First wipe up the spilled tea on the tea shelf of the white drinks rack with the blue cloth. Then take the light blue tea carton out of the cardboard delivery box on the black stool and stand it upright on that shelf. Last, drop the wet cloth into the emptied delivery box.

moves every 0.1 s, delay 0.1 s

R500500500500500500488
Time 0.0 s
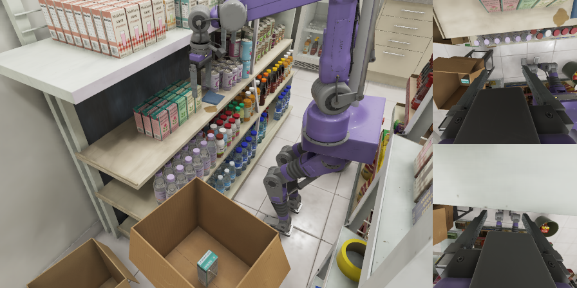C540 R518607543500600500550500587080e622537543 L492622470500600500550500587080e592533466

R508502499501500502500
R520506497503500506500
R527516499506500510500
R528530503508500512500
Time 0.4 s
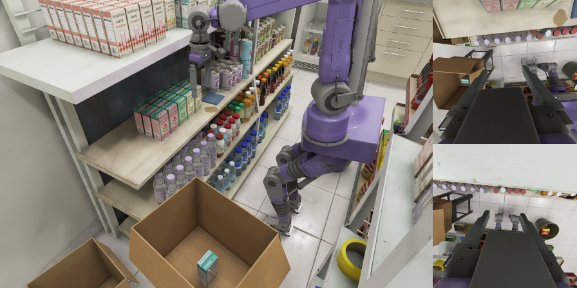C540 R522608542496600502550500587068e628535543 L492623470500600500550500587080e592533466

R517541510507500512500
R501547516505500509500
R489550519504500506500
R485551520504500505500
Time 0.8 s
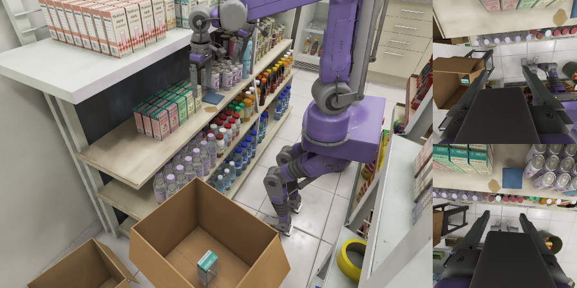C540 R528627547479597512550500587068e640533543 L492622470500600500550500587080e592533466

R485550520503500505500
R484549521503500505500
R483548521503500505500
R481547521502500504500
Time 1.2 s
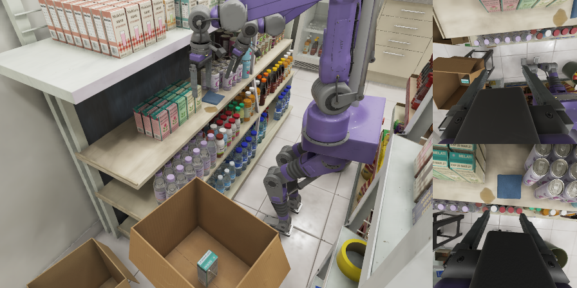C540 R521649556471594517550500587068e627535543 L492622470500600500550500587080e593533466

R480547522501500502500
R478546522501500502500
R480539519
R484530515
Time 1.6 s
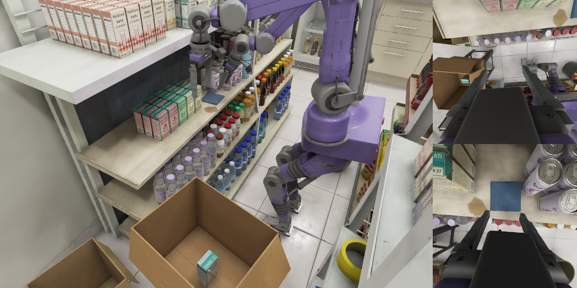C540 R514666564468593518550500587068e608543546 L492622470500600500550500587080e593533466

R490518509
R496507504
hold
hold
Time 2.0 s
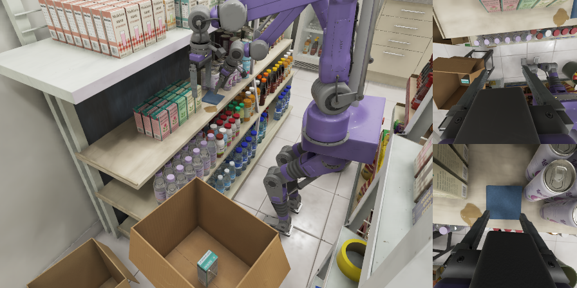C540 R509675568468593518550500587068e600549549 L492622470500600500550500587080e592533466

hold
R499501500
R491509504
R484518509
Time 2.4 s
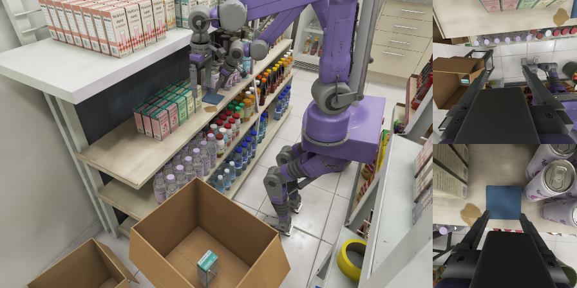C540 R508676568468593518550500587068e600549549 L492622470500600500550500587080e592533466

R481524511
R484525509
R491522505
R497516501
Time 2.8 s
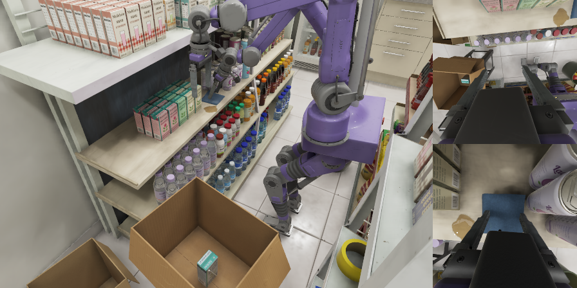C540 R501685572468593518550500587068e591557551 L492622470500600500550500587080e592533466

R499508500
hold
hold
hold
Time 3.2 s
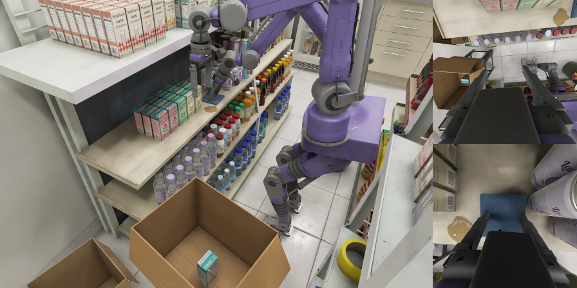C540 R501688572468593519550500587068e588560551 L492622470500600500550500587080e592533466

hold
hold
R499503500500500500490
R499502500500500500490
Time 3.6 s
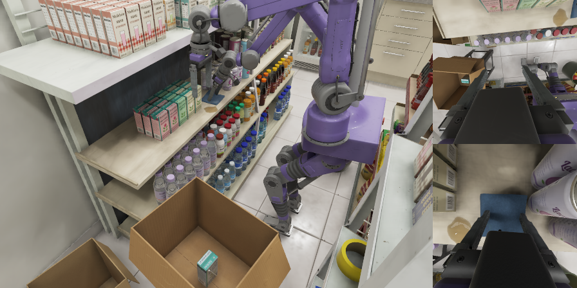C540 R501688572468593519550499587068e588560551 L492622470500600500550500587080e592533466

R500502500499500500490
R500502500499500500490
R500502500499500500490
R499502499500500500490
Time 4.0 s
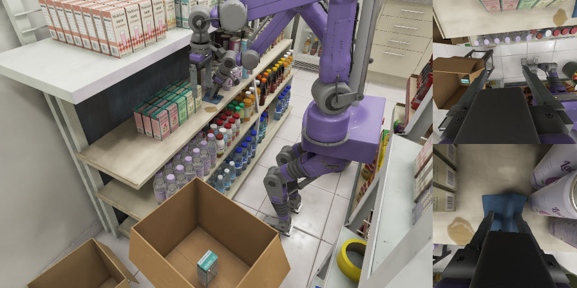C540 R501688573468593519550499587048e588560551 L492622470500600500550500587080e592533466

R499502500500500500490
R499502500499500500490
R500502500499500500490
R500502499500500500490
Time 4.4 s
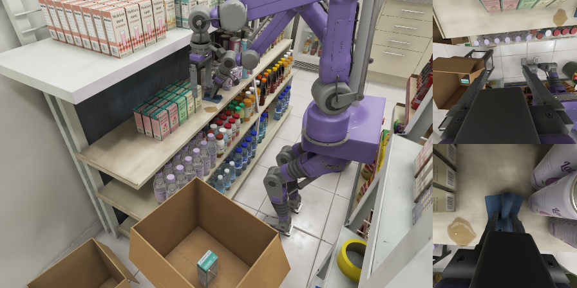C540 R501688573468593519550499587029e588560551 L492622470500600500550500587080e592533466

R500502499500500500490
R499502499499500501490
R499502500499500500490
R500502500499500500495
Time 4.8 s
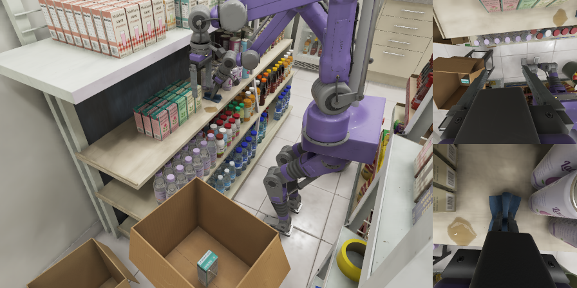C540 R501688572468593519550500587010e588560551 L492622470500600500550500587080e592533466

R500502499500500500495
hold
R500502496
R500502489
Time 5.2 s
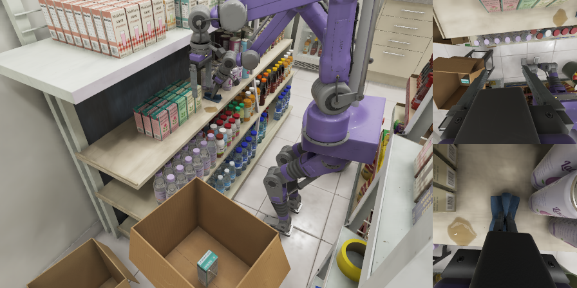C540 R501688572468593519550499587005e588560551 L492622470500600500550500587080e592533466

R500502482499500500490
R501502478
R501502478
R500502478
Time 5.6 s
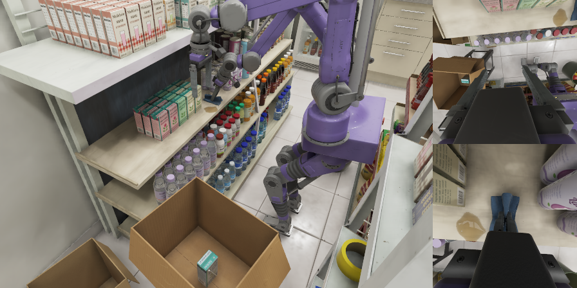C540 R501688567467593519550500587005e588559549 L492622470500600500550500587080e592533466

R500502478
R500502478
R498502478
R495502479
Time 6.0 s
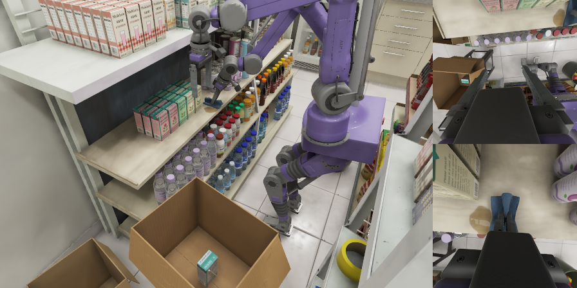C540 R502688557467593519550500587005e588559545 L492622470500600500550500587080e592533466

R493502480
R491502480
R489502480
R488502480
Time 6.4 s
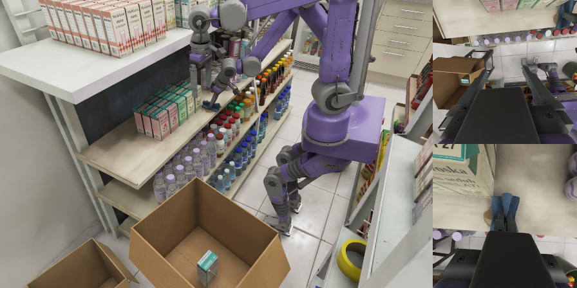C540 R499688549468593519550500587005e587560542 L492622470500600500550500587080e592533466

R488502481
R489502481
R492502481
R499502480
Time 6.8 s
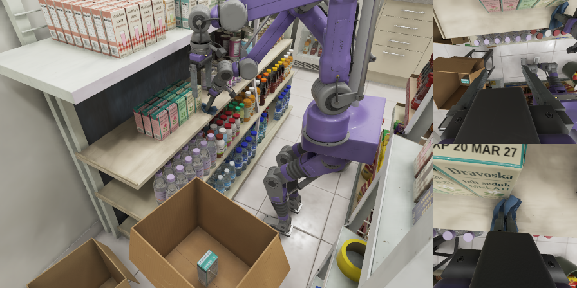C540 R494688541468593519550499587005e585562538 L492622470500600500550500587080e592533466

R506502486
R512502495
R515502505
R515502513
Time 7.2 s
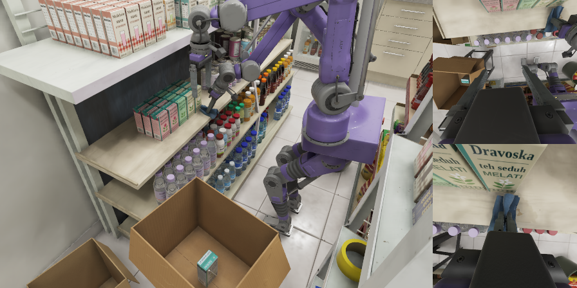C540 R497688537467592519550500587005e585561536 L492622470500600500550500587080e592533466

R513502518500500499500
R511502520
R511502520
R511502520
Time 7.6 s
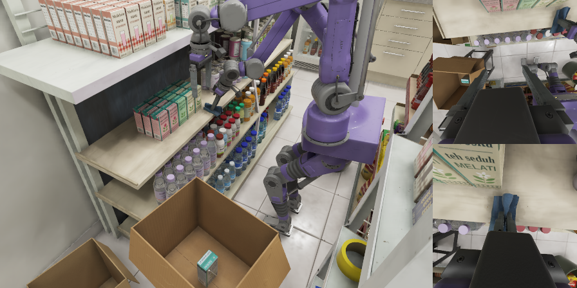C540 R502688543467593518550500587005e588559539 L492622470500600500550500587080e592533466

R508502520
R503502519
R497502514
R490502504
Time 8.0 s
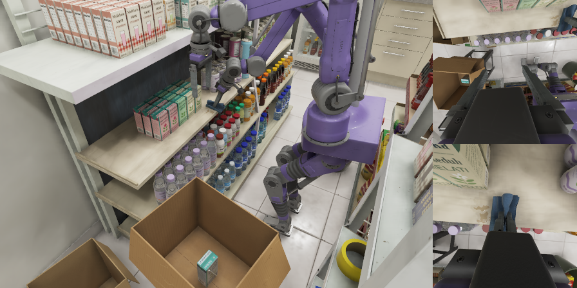C540 R504688551467593518550500587005e589558543 L492622470500600500550500587080e592533466

R486502494
R486502486
R487502482
R488502480
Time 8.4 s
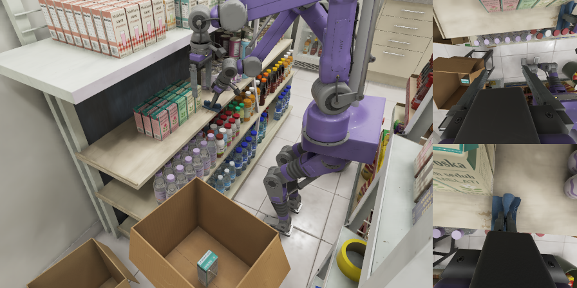C540 R500688548468593519550499587005e587560542 L492622470500600500550500587080e592533466

R488502480
R488502480
R489502481
R489502480
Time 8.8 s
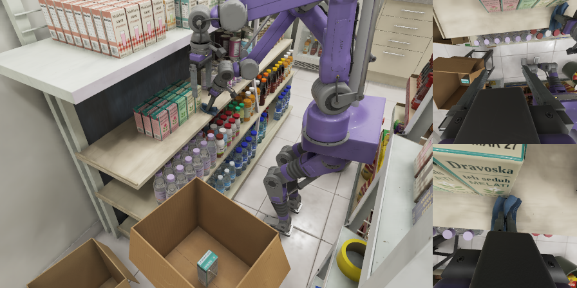C540 R495688541468593519550499587005e585562538 L492622470500600500550500587080e592533466

R488502480
R488500479
R489494480
R492483481
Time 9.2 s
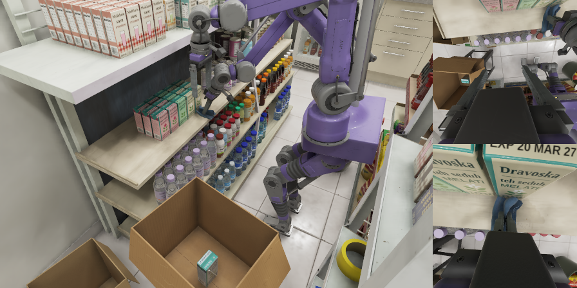C540 R491687533468593519550499587005e583564535 L492622470500600500550500587080e592533466

R496475483
R498473485
R499479489
hold
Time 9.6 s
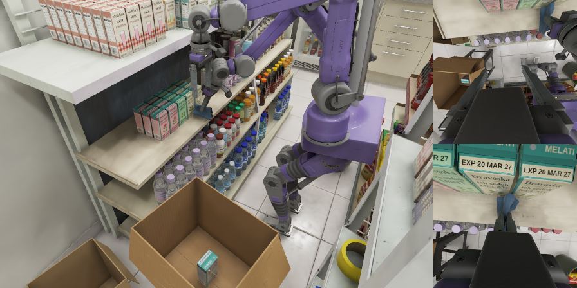C540 R489679526468593519550500587005e586560532 L492622470500600500550500587080e592533466

R500498499
hold
hold
hold
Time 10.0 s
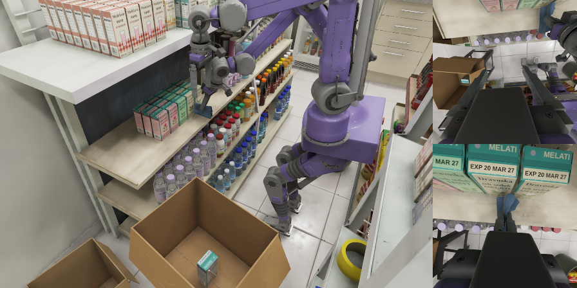C540 R489676525468593519550500587005e588559532 L492622470500600500550500587080e592533466

hold
R500509509
R500518518
R500523523
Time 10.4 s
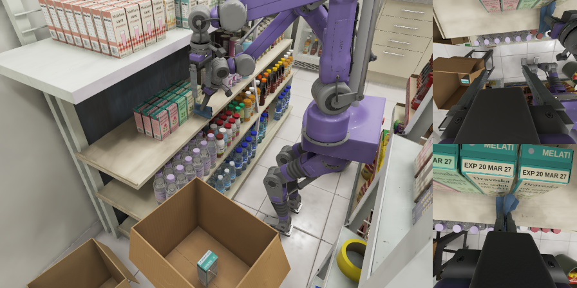C540 R489679528468593519550500587005e587560532 L492622470500600500550500587080e592533466

R502523523
R505519519
R506512515
R508506514
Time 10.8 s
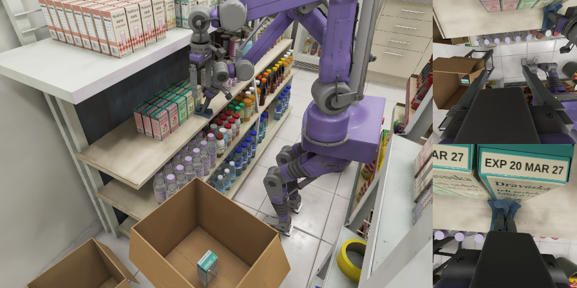C540 R490687536467593518550500587005e583564536 L492622470500600500550500587080e592533466

R509504516
R509503517
R509503517
R509503517
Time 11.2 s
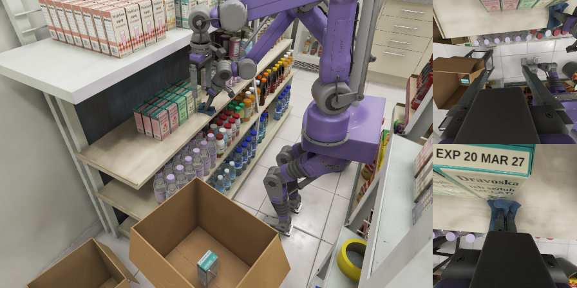C540 R494688542467593518550501587005e584562538 L492622470500600500550500587080e592533466

R510503517
R510503517
R510503515
R508503505
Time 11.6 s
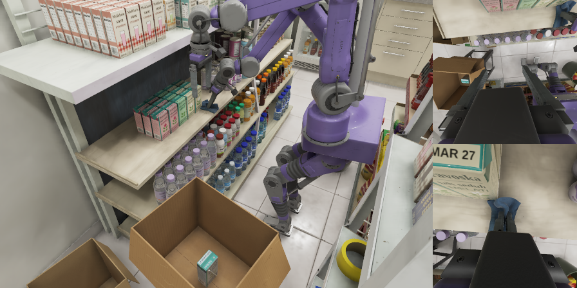C540 R497688548467593518549501587005e586561541 L492622470500600500550500587080e592533466

R506503495
R500503488
R495503484
R491503482
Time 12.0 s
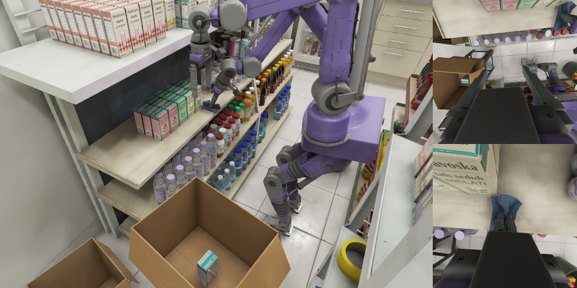C540 R499688547467593519550500587005e587560541 L492622470500600500550500587080e592533466

R490503482
R490503483
R490503482
R489503482
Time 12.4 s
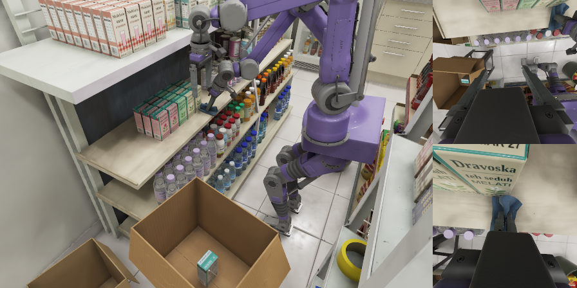C540 R495688540468593519550499587005e585562538 L492622470500600500550500587080e592533466

R489503482
R489501482
R490497481
R491487481
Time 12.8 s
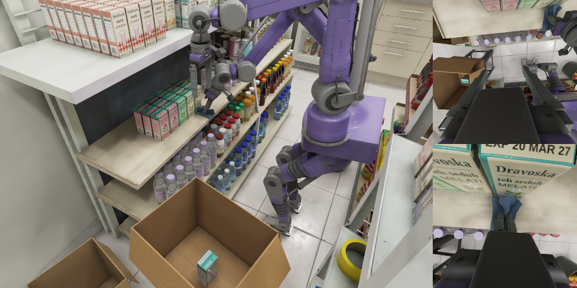C540 R491687534468593519550500587005e584563535 L492622470500600500550500587080e592533466

R494477481
R497474484
R498477488
R498486494
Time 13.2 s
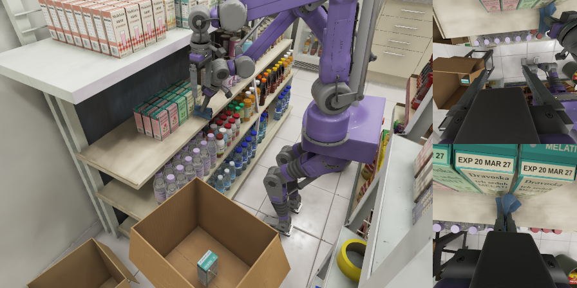C540 R489678526468593519550500587005e586561532 L492622470500600500550500587080e592533466

hold
R500500499
hold
hold
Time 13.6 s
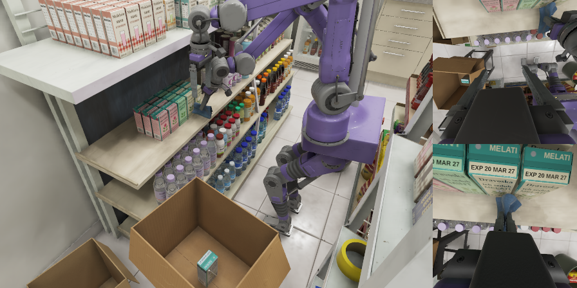C540 R489676525468593519550500587005e588559532 L492622470500600500550500587080e592533466

hold
L501505486500496499500
L502510471499491499500
L502515458499486498500
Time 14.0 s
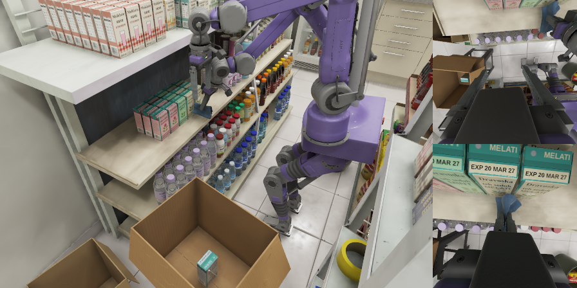C540 R489676525468593519550500587005e588559532 L492624466501600500546500589080e592533466

L503517450499483498500
L503518446499482498500
L504518446499482497500
L504518446499482497500
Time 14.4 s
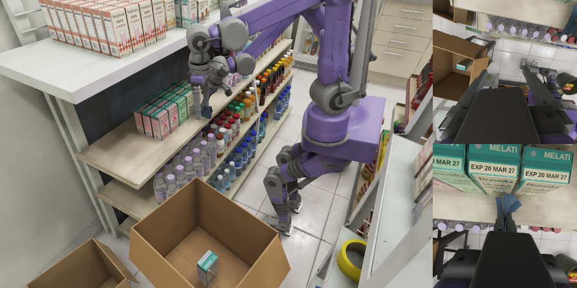C540 R489676525468593519550500587005e588559532 L493630448503600500526500596080e588534465

L503519446499482497500
L503519447499482497500
L503518447499482497500
L504518447500483497500
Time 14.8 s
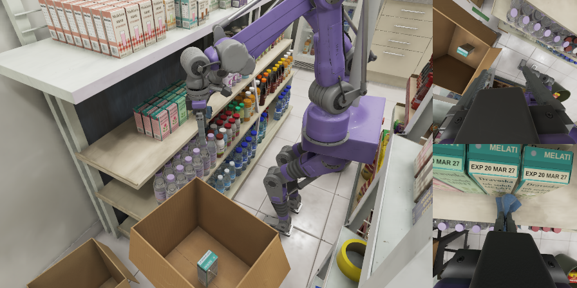C540 R489676525468593519550500587005e588559532 L495639422508600501496500600080e578537460

L503518447500483498500
L503519447500482498500
L503518447500482497500
L503518447500482497500
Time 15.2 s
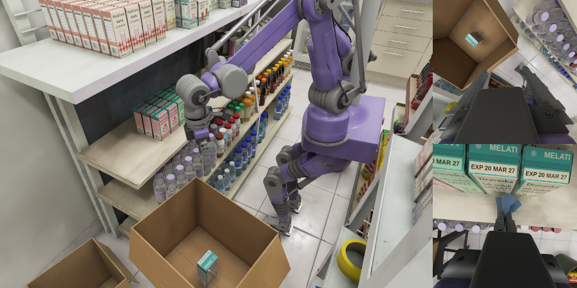C540 R489676525468593519550500587005e588559532 L497647399511599504470499596080e568541450

L503519447500482497500
L503520448501483497500
L503521449501483498500
L503526452501483498500
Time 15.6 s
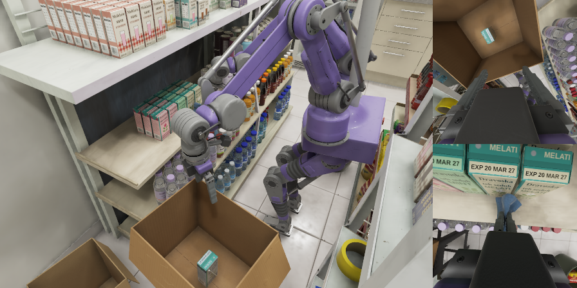C540 R489676525468593519550500587005e588559532 L498654379514599508449500586080e559550436

L502533457501484498500
L501542466501486499500
L501549475500489499500
L501553485500492499500
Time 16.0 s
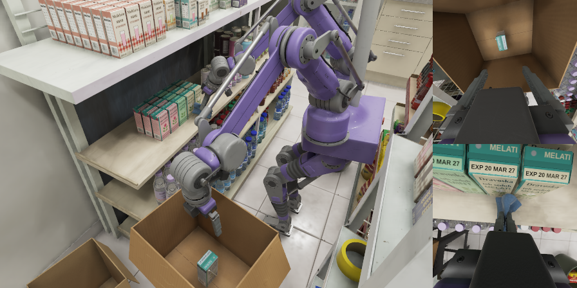C540 R489676525468593519550500587005e588559532 L500671360513598514429499570080e553563421

L500555493500494499500
L500556498500495500500
L499554500501496500500
L500545500501496500500
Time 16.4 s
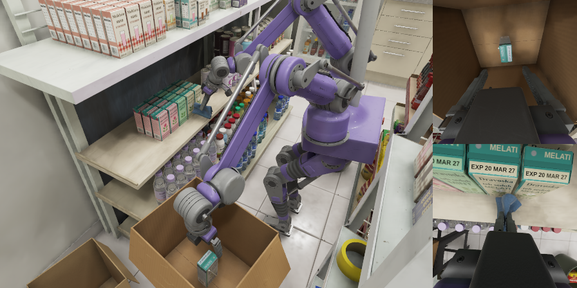C540 R489676525468593519550500587005e588559532 L500695357513598516423500564080e547578412

L500533500
L500518500
hold
hold
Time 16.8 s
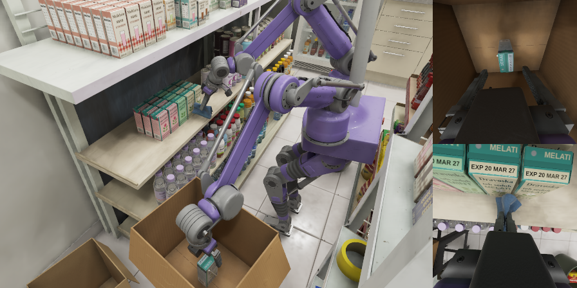C540 R489676525468593519550500587005e588559532 L500707357512598517421500562080e544588408

hold
hold
L501512504501500499485
L502525507502501498500
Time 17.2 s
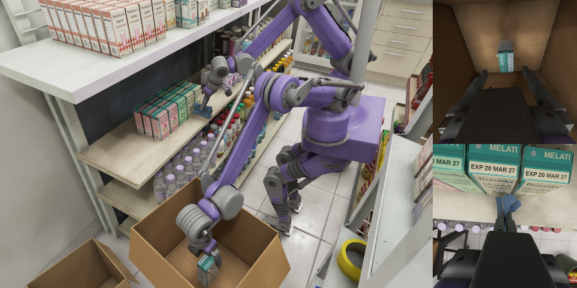C540 R489676525468593519550500587005e588559532 L500707357513598517421500562080e544588408

L502533507
L501535505501501499500
L501533503
L500529501
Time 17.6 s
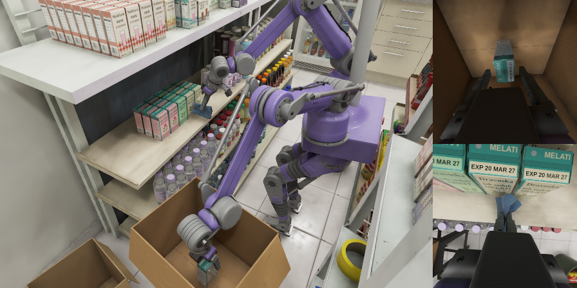C540 R489676525468593519550500587005e588559532 L501719360515597518422500563065e542597406

L500524500
L500519500
L500511500
hold
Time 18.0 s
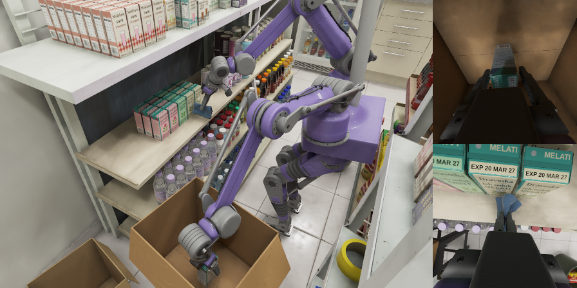C540 R489676525468593519550500587005e588559532 L501730360515597519422500563065e541607405

hold
hold
L500500499500500500497
hold
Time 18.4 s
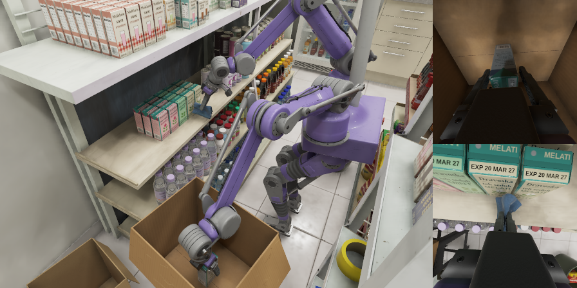C540 R489676525468593519550500587005e588559532 L501731360515597519422500563065e541608405

hold
L500500500500500500497
hold
L500500500500500500497
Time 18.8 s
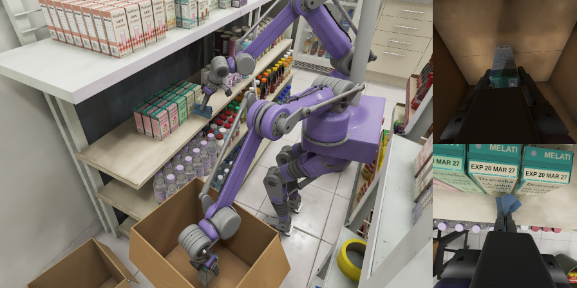C540 R489676525468593519550500587005e588559532 L501731360515597519422500563059e541608404

hold
L500500500500500500497
hold
L500500500500500500497
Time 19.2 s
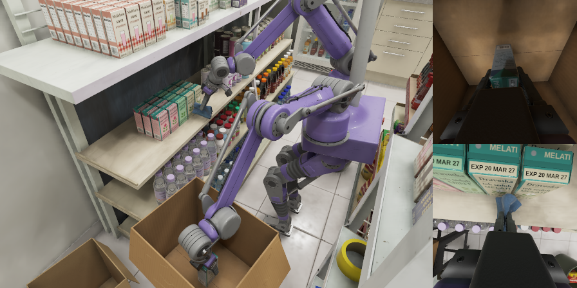C540 R489676525468593519550500587005e588559532 L501731360515597519422500563053e541608404

hold
L500500500500500500497
hold
L500500501500500500497
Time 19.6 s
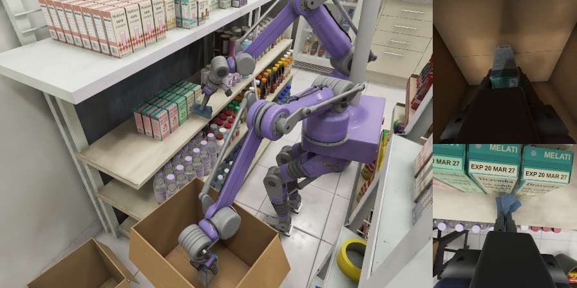C540 R489676525468593519550500587005e588559532 L501731360515597519422500563047e541608404

hold
L500500501500500500497
L500500500
hold
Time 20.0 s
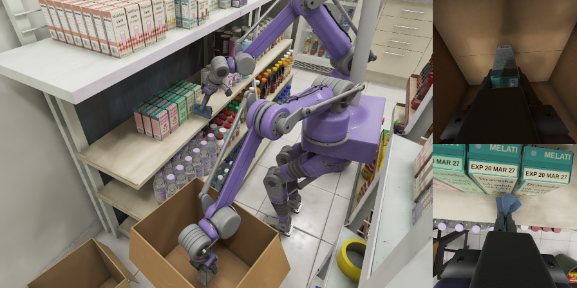C540 R489676525468593519550500587005e588559532 L501731360515597518422500563045e541608405

L500492500
L500479500501499500500
L500464500
L500451500500498500500
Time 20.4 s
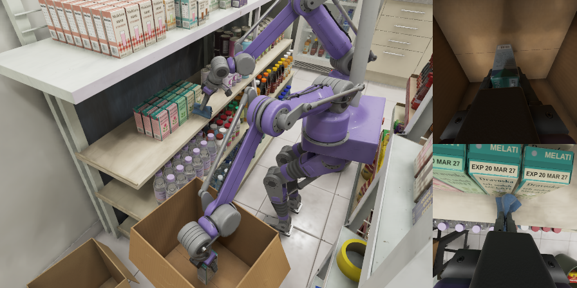C540 R489676525468593519550500587005e588559532 L501725360515597519422500562045e541604405

L500445501500496500500
L499443502500494500500
L498444503500491500500
L498445504500488500500
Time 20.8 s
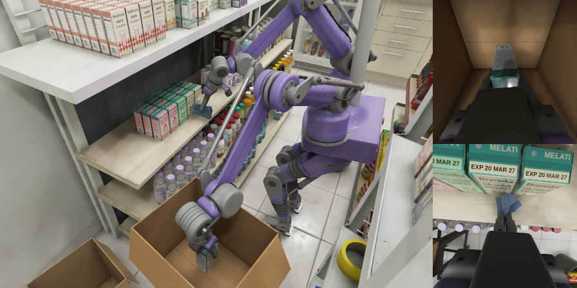C540 R489676525468593519550500587005e588559532 L500705360514597520419500558045e544587409

L498445505500487500500
L498445505500486500500
L498445506500486500500
L498445506500486500500
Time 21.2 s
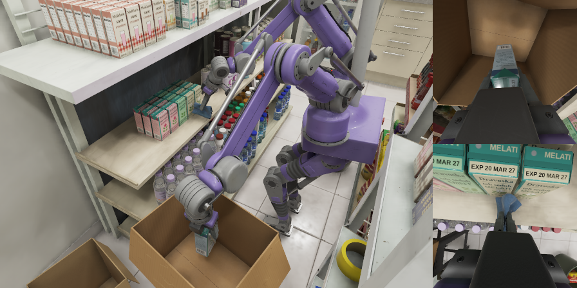C540 R489676525468593519550500587005e588559532 L499682362510597522409500542045e550571415

L496446508500485500500
L494448512500483500500
L492455519500482500500
L490464526500482500500
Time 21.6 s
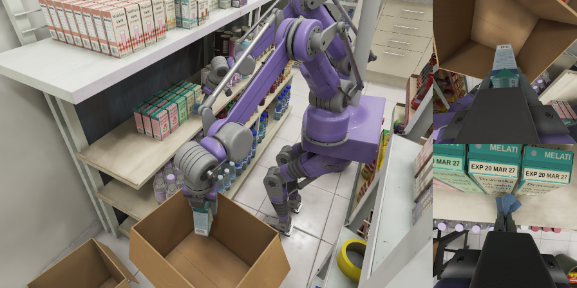C540 R489676525468593519550500587005e588559532 L497656367504597523401500517045e556559422

L488474532501481500500
L485483537501481500500
L484491541500481500500
L483497544500481500500
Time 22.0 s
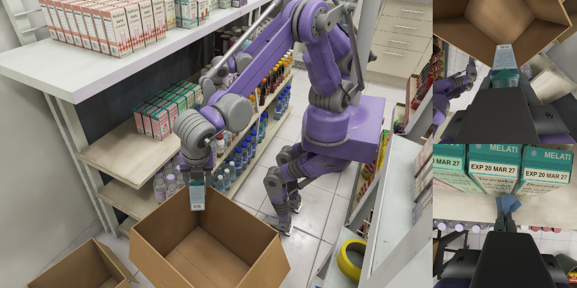C540 R489676525468593519550500587005e588559532 L491647381498597524401500489045e561551432

L483500546500481501500
L482501546500481501500
L482501545500481500500
L482501545501481500500
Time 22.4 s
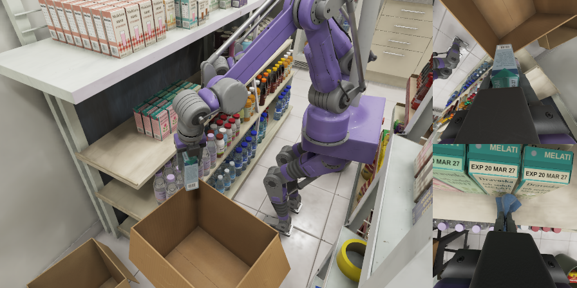C540 R489676525468593519550500587005e588559532 L485647398491597522406500465045e563545442

L483502545501482500500
L483505545500482500500
L483509545500481500500
L483514545500481500500
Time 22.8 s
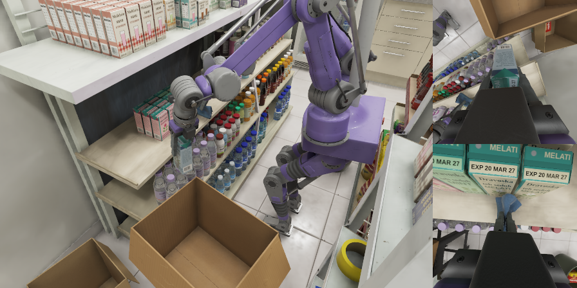C540 R489676525468593519550500587005e588559532 L476649419485597519422500438045e565543450

L482518545500481500500
L482521544500481500500
L485519539500483501500
L489515531501487501500
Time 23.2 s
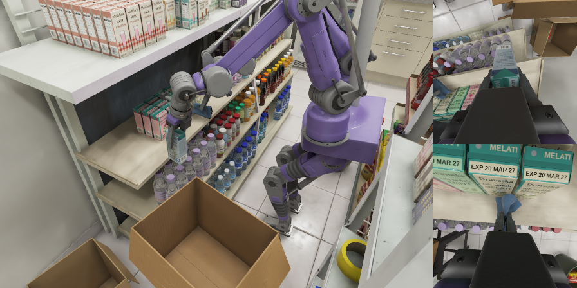C540 R489676525468593519550500587005e588559532 L468658438481597514442500419045e563544456

L493509520501491500500
hold
hold
hold
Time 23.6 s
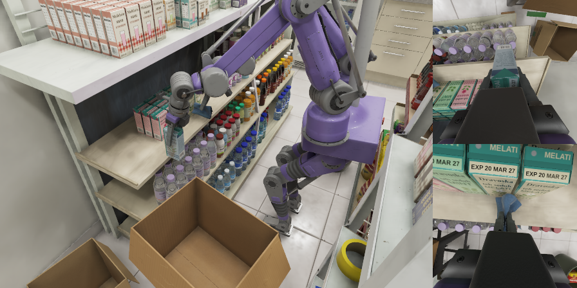C540 R489676525468593519550500587005e588559532 L465661445479597512451500413045e560545459

hold
L500499500
L498500501
L489503507
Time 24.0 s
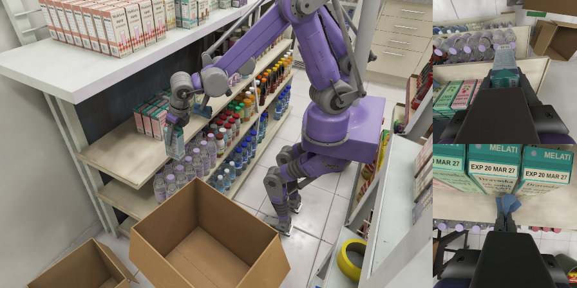C540 R489676525468593519550500587005e588559532 L465661445479597512451500413045e560545459

L477507514
L467509519
L462509522
L463508522
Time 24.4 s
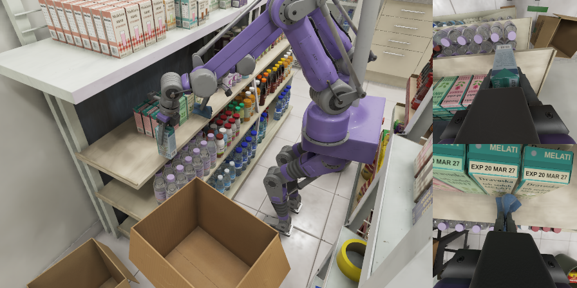C540 R489676525468593519550500587005e588559532 L457664450479597512450500413045e554550459

L467507520
L478509513
L489511507
L496510502
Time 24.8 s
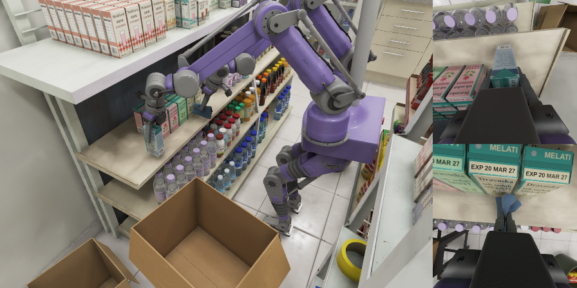C540 R489676525468593519550500587005e588559532 L443669458479597512450500413045e545558461

L499507500
L501504500
hold
hold
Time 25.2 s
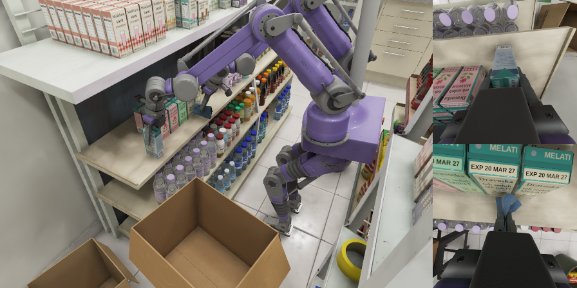C540 R489676525468593519550500587005e588559532 L442672459479597512450500413045e543560461

hold
L500500499
L500501500
L500501500
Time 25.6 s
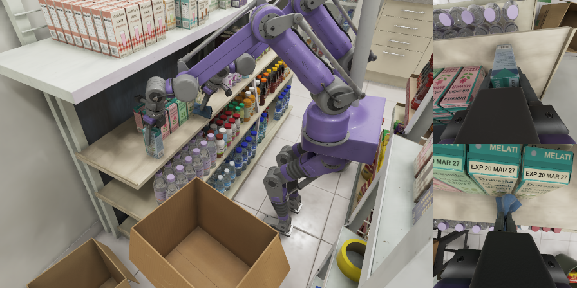C540 R489676525468593519550500587005e588559532 L442672458479597512450500413045e542560461

hold
hold
L500502500500500500535
hold
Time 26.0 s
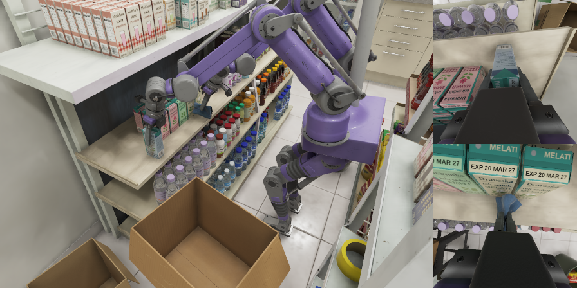C540 R489676525468593519550500587005e588559532 L442672459479597512450500413045e542560461

hold
hold
hold
hold
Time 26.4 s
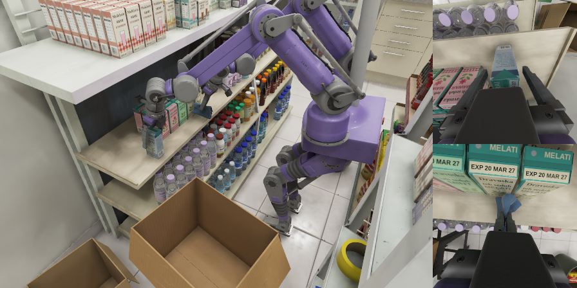C540 R489676525468593519550500587005e588559532 L442673459479597512450500413080e542560461

hold
hold
L506498496
L517494490
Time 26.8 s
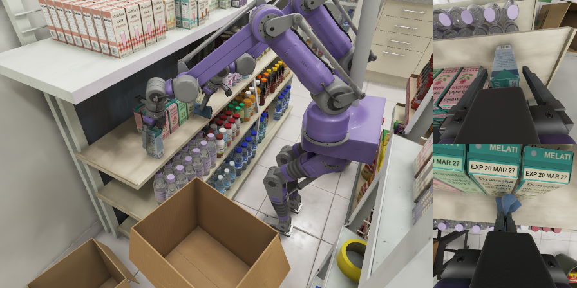C540 R489676525468593519550500587005e588559532 L442673458479597512450500413080e542560461

R500497494500498501500 L528491483
R500493483501493503500 L535488479
R501489470502489504500 L537484475500500501500
R500486460503485506500 L534478472501500502500
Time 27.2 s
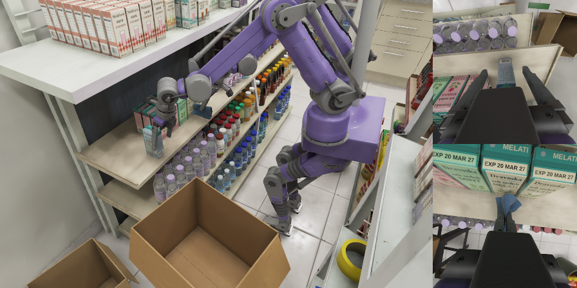C540 R489674520464592517544500590005e589558531 L455668451479597512451500413080e549554459

R500484454503483507500 L528472468502500504500
R499483452502482508500 L522467464503500505500
R499484452501482508500 L516463462504500506500
R499485451501483508500 L509462460504500506500
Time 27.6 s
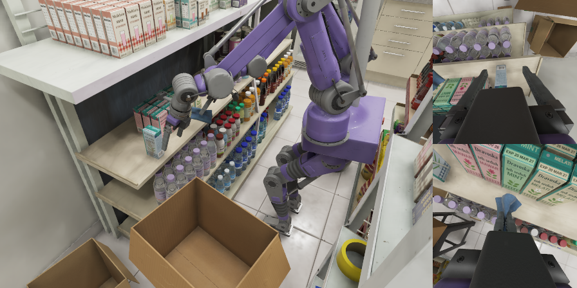C540 R489668501451587510521500598005e593555526 L466656437472595516451500413080e562544457

R498485450501483509500 L503463459503500506500
R498486449500483509500 L499463458503500505500
R498487449499483509500 L497467462503500504500
R498487448499483509500 L497474470502500504500
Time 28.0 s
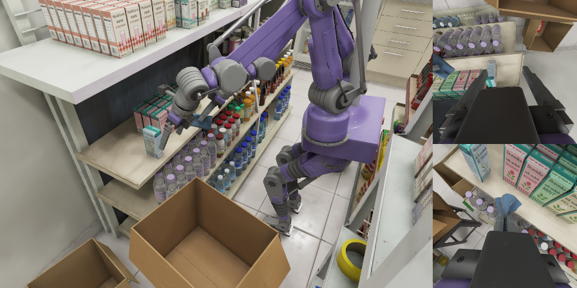C540 R489662482441581500499500600005e596553521 L468641422465592520450500413080e570540454

R497487448499483509500 L498484481
R498487448498483509500 L499493492
R499487448497483509500
R499487447496483509500
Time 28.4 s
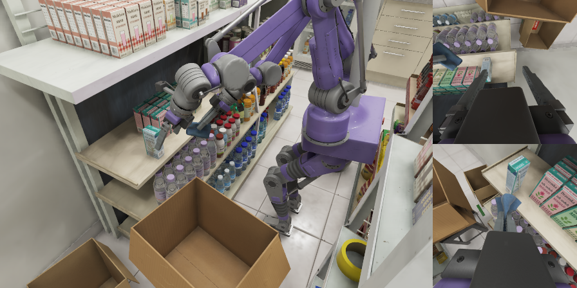C540 R488656457432571480472500596005e597554517 L467634413462590522450500413080e571540452

R499487447496483509500
R499487447496482509500
R499490447495482508500
R500494445495482507500
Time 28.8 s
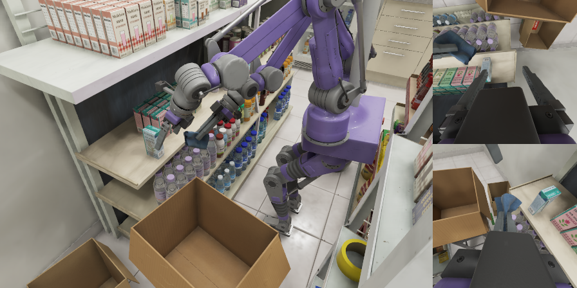C540 R488651437431562462452500587004e596556512 L467634413462590521450500413080e571540452

R501499444495482506500
R501503443496482505500
R502509443496482504500
R502515444496482503500
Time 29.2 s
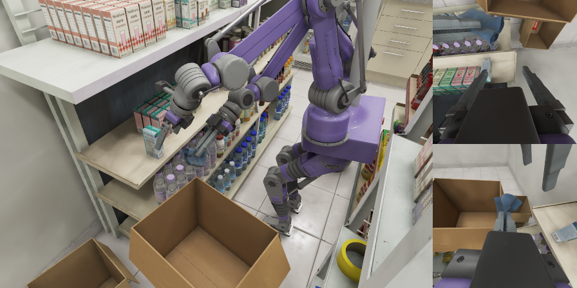C540 R488651411440552439428500570004e591564505 L467634413462590521450500413080e571540452

R502520447497482502500
R503524449498483502500
R503523455499485501500
R503519465499488501500
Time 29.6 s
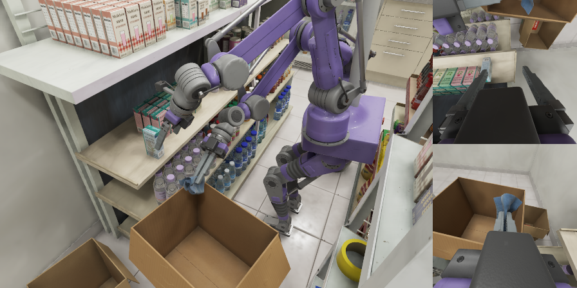C540 R489660388456548424414500550004e585580495 L467634413462590521450500413080e571540452

R502512478499492500500
R501505491
R500501499500499500500
hold
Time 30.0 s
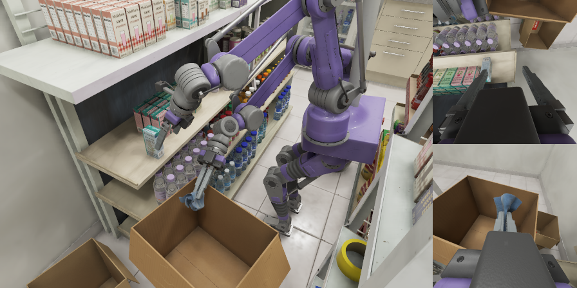C540 R490664380463547420409500542004e583591490 L467634413462590521450500413080e571540452

hold
R500500500
hold
R500500500500500500540
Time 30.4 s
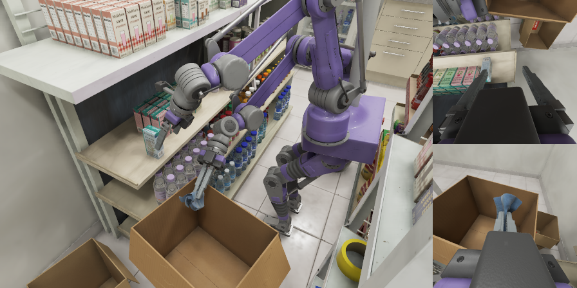C540 R490664380463547420409500542004e583591491 L467634413462590521450500413080e571540452

R500500500500500500540
R500500500500500500540
R500500500500500500540
R500500500500500500540
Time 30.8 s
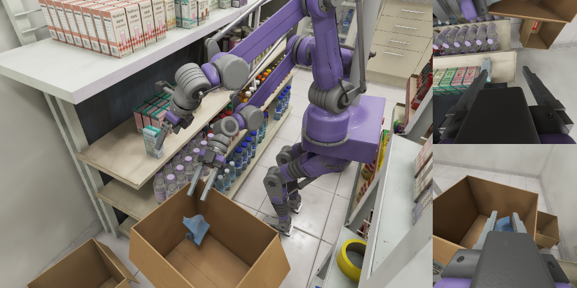C540 R490664380463547420409500542041e583591490 L467634413462590521450500413080e571540452

R500500500500500500532
hold
hold
hold
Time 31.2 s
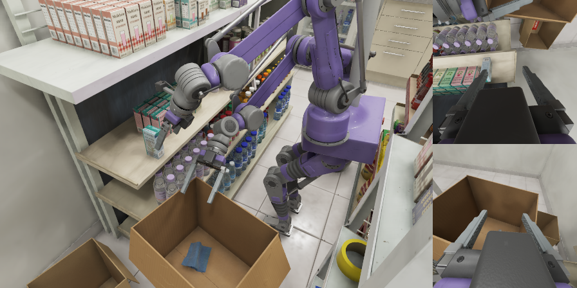C540 R490664380463547420409500542080e583591490 L467634413462590521450500413080e571540452

hold
R501498503
R503492514
R505485525
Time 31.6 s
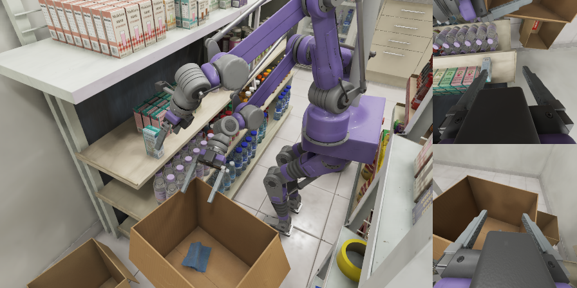C540 R490664381463547420409500542080e583590491 L467634413462590521450500413080e571540452

R506480533
R507480535
R507482531
R506486523
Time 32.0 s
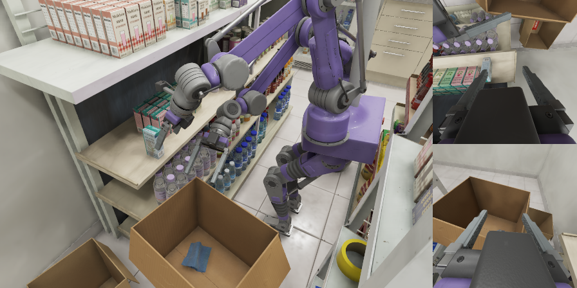C540 R493655395463547420409500542080e584577499 L467634413462590521450500413080e571540452

R503493512
hold
hold
hold
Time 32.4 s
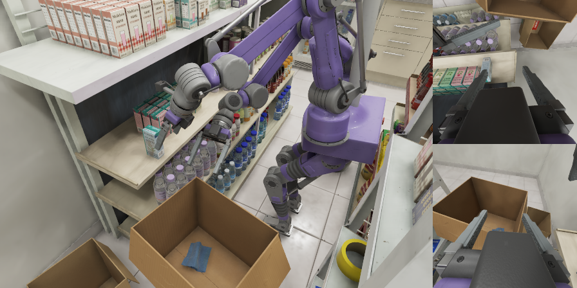C540 R494653400463547420409500542080e586572503 L467634413462590521450500413080e571540452

hold
R500500500
hold
hold
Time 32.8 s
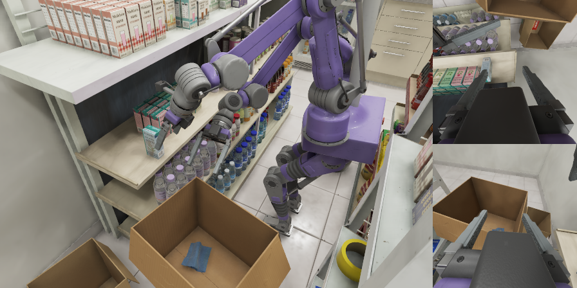C540 R494653399463547420409500542080e586572502 L467634413462590521450500413080e571540452

hold
hold
hold
hold
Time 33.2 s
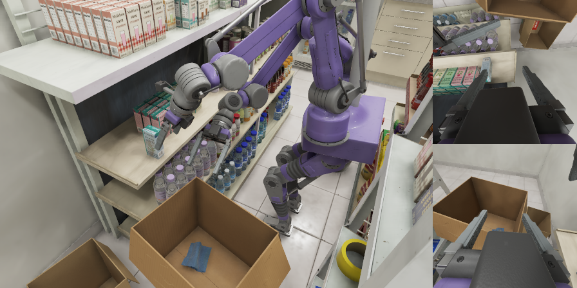C540 R494653399463547420409500542080e586572502 L467634413462590521450500413080e571540452

hold
hold
hold
hold
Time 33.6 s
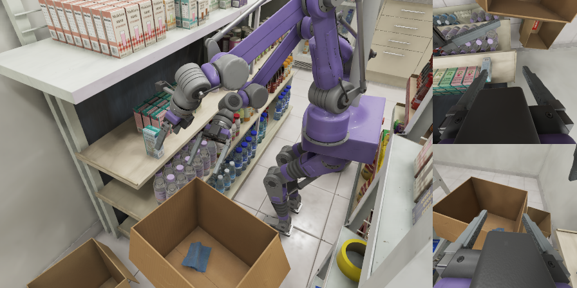C540 R494653399463547420409500542080e586572502 L467634413462590521450500413080e571540452

hold
hold
hold
hold
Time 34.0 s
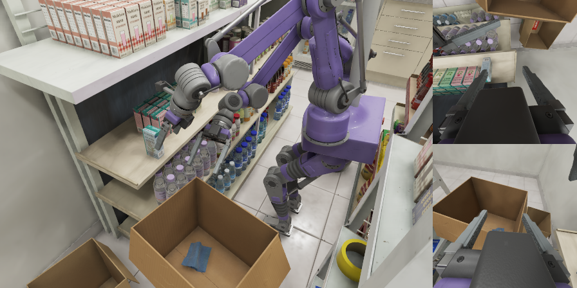C540 R494653399463547420409500542080e586572502 L467634413462590521450500413080e571540452

done
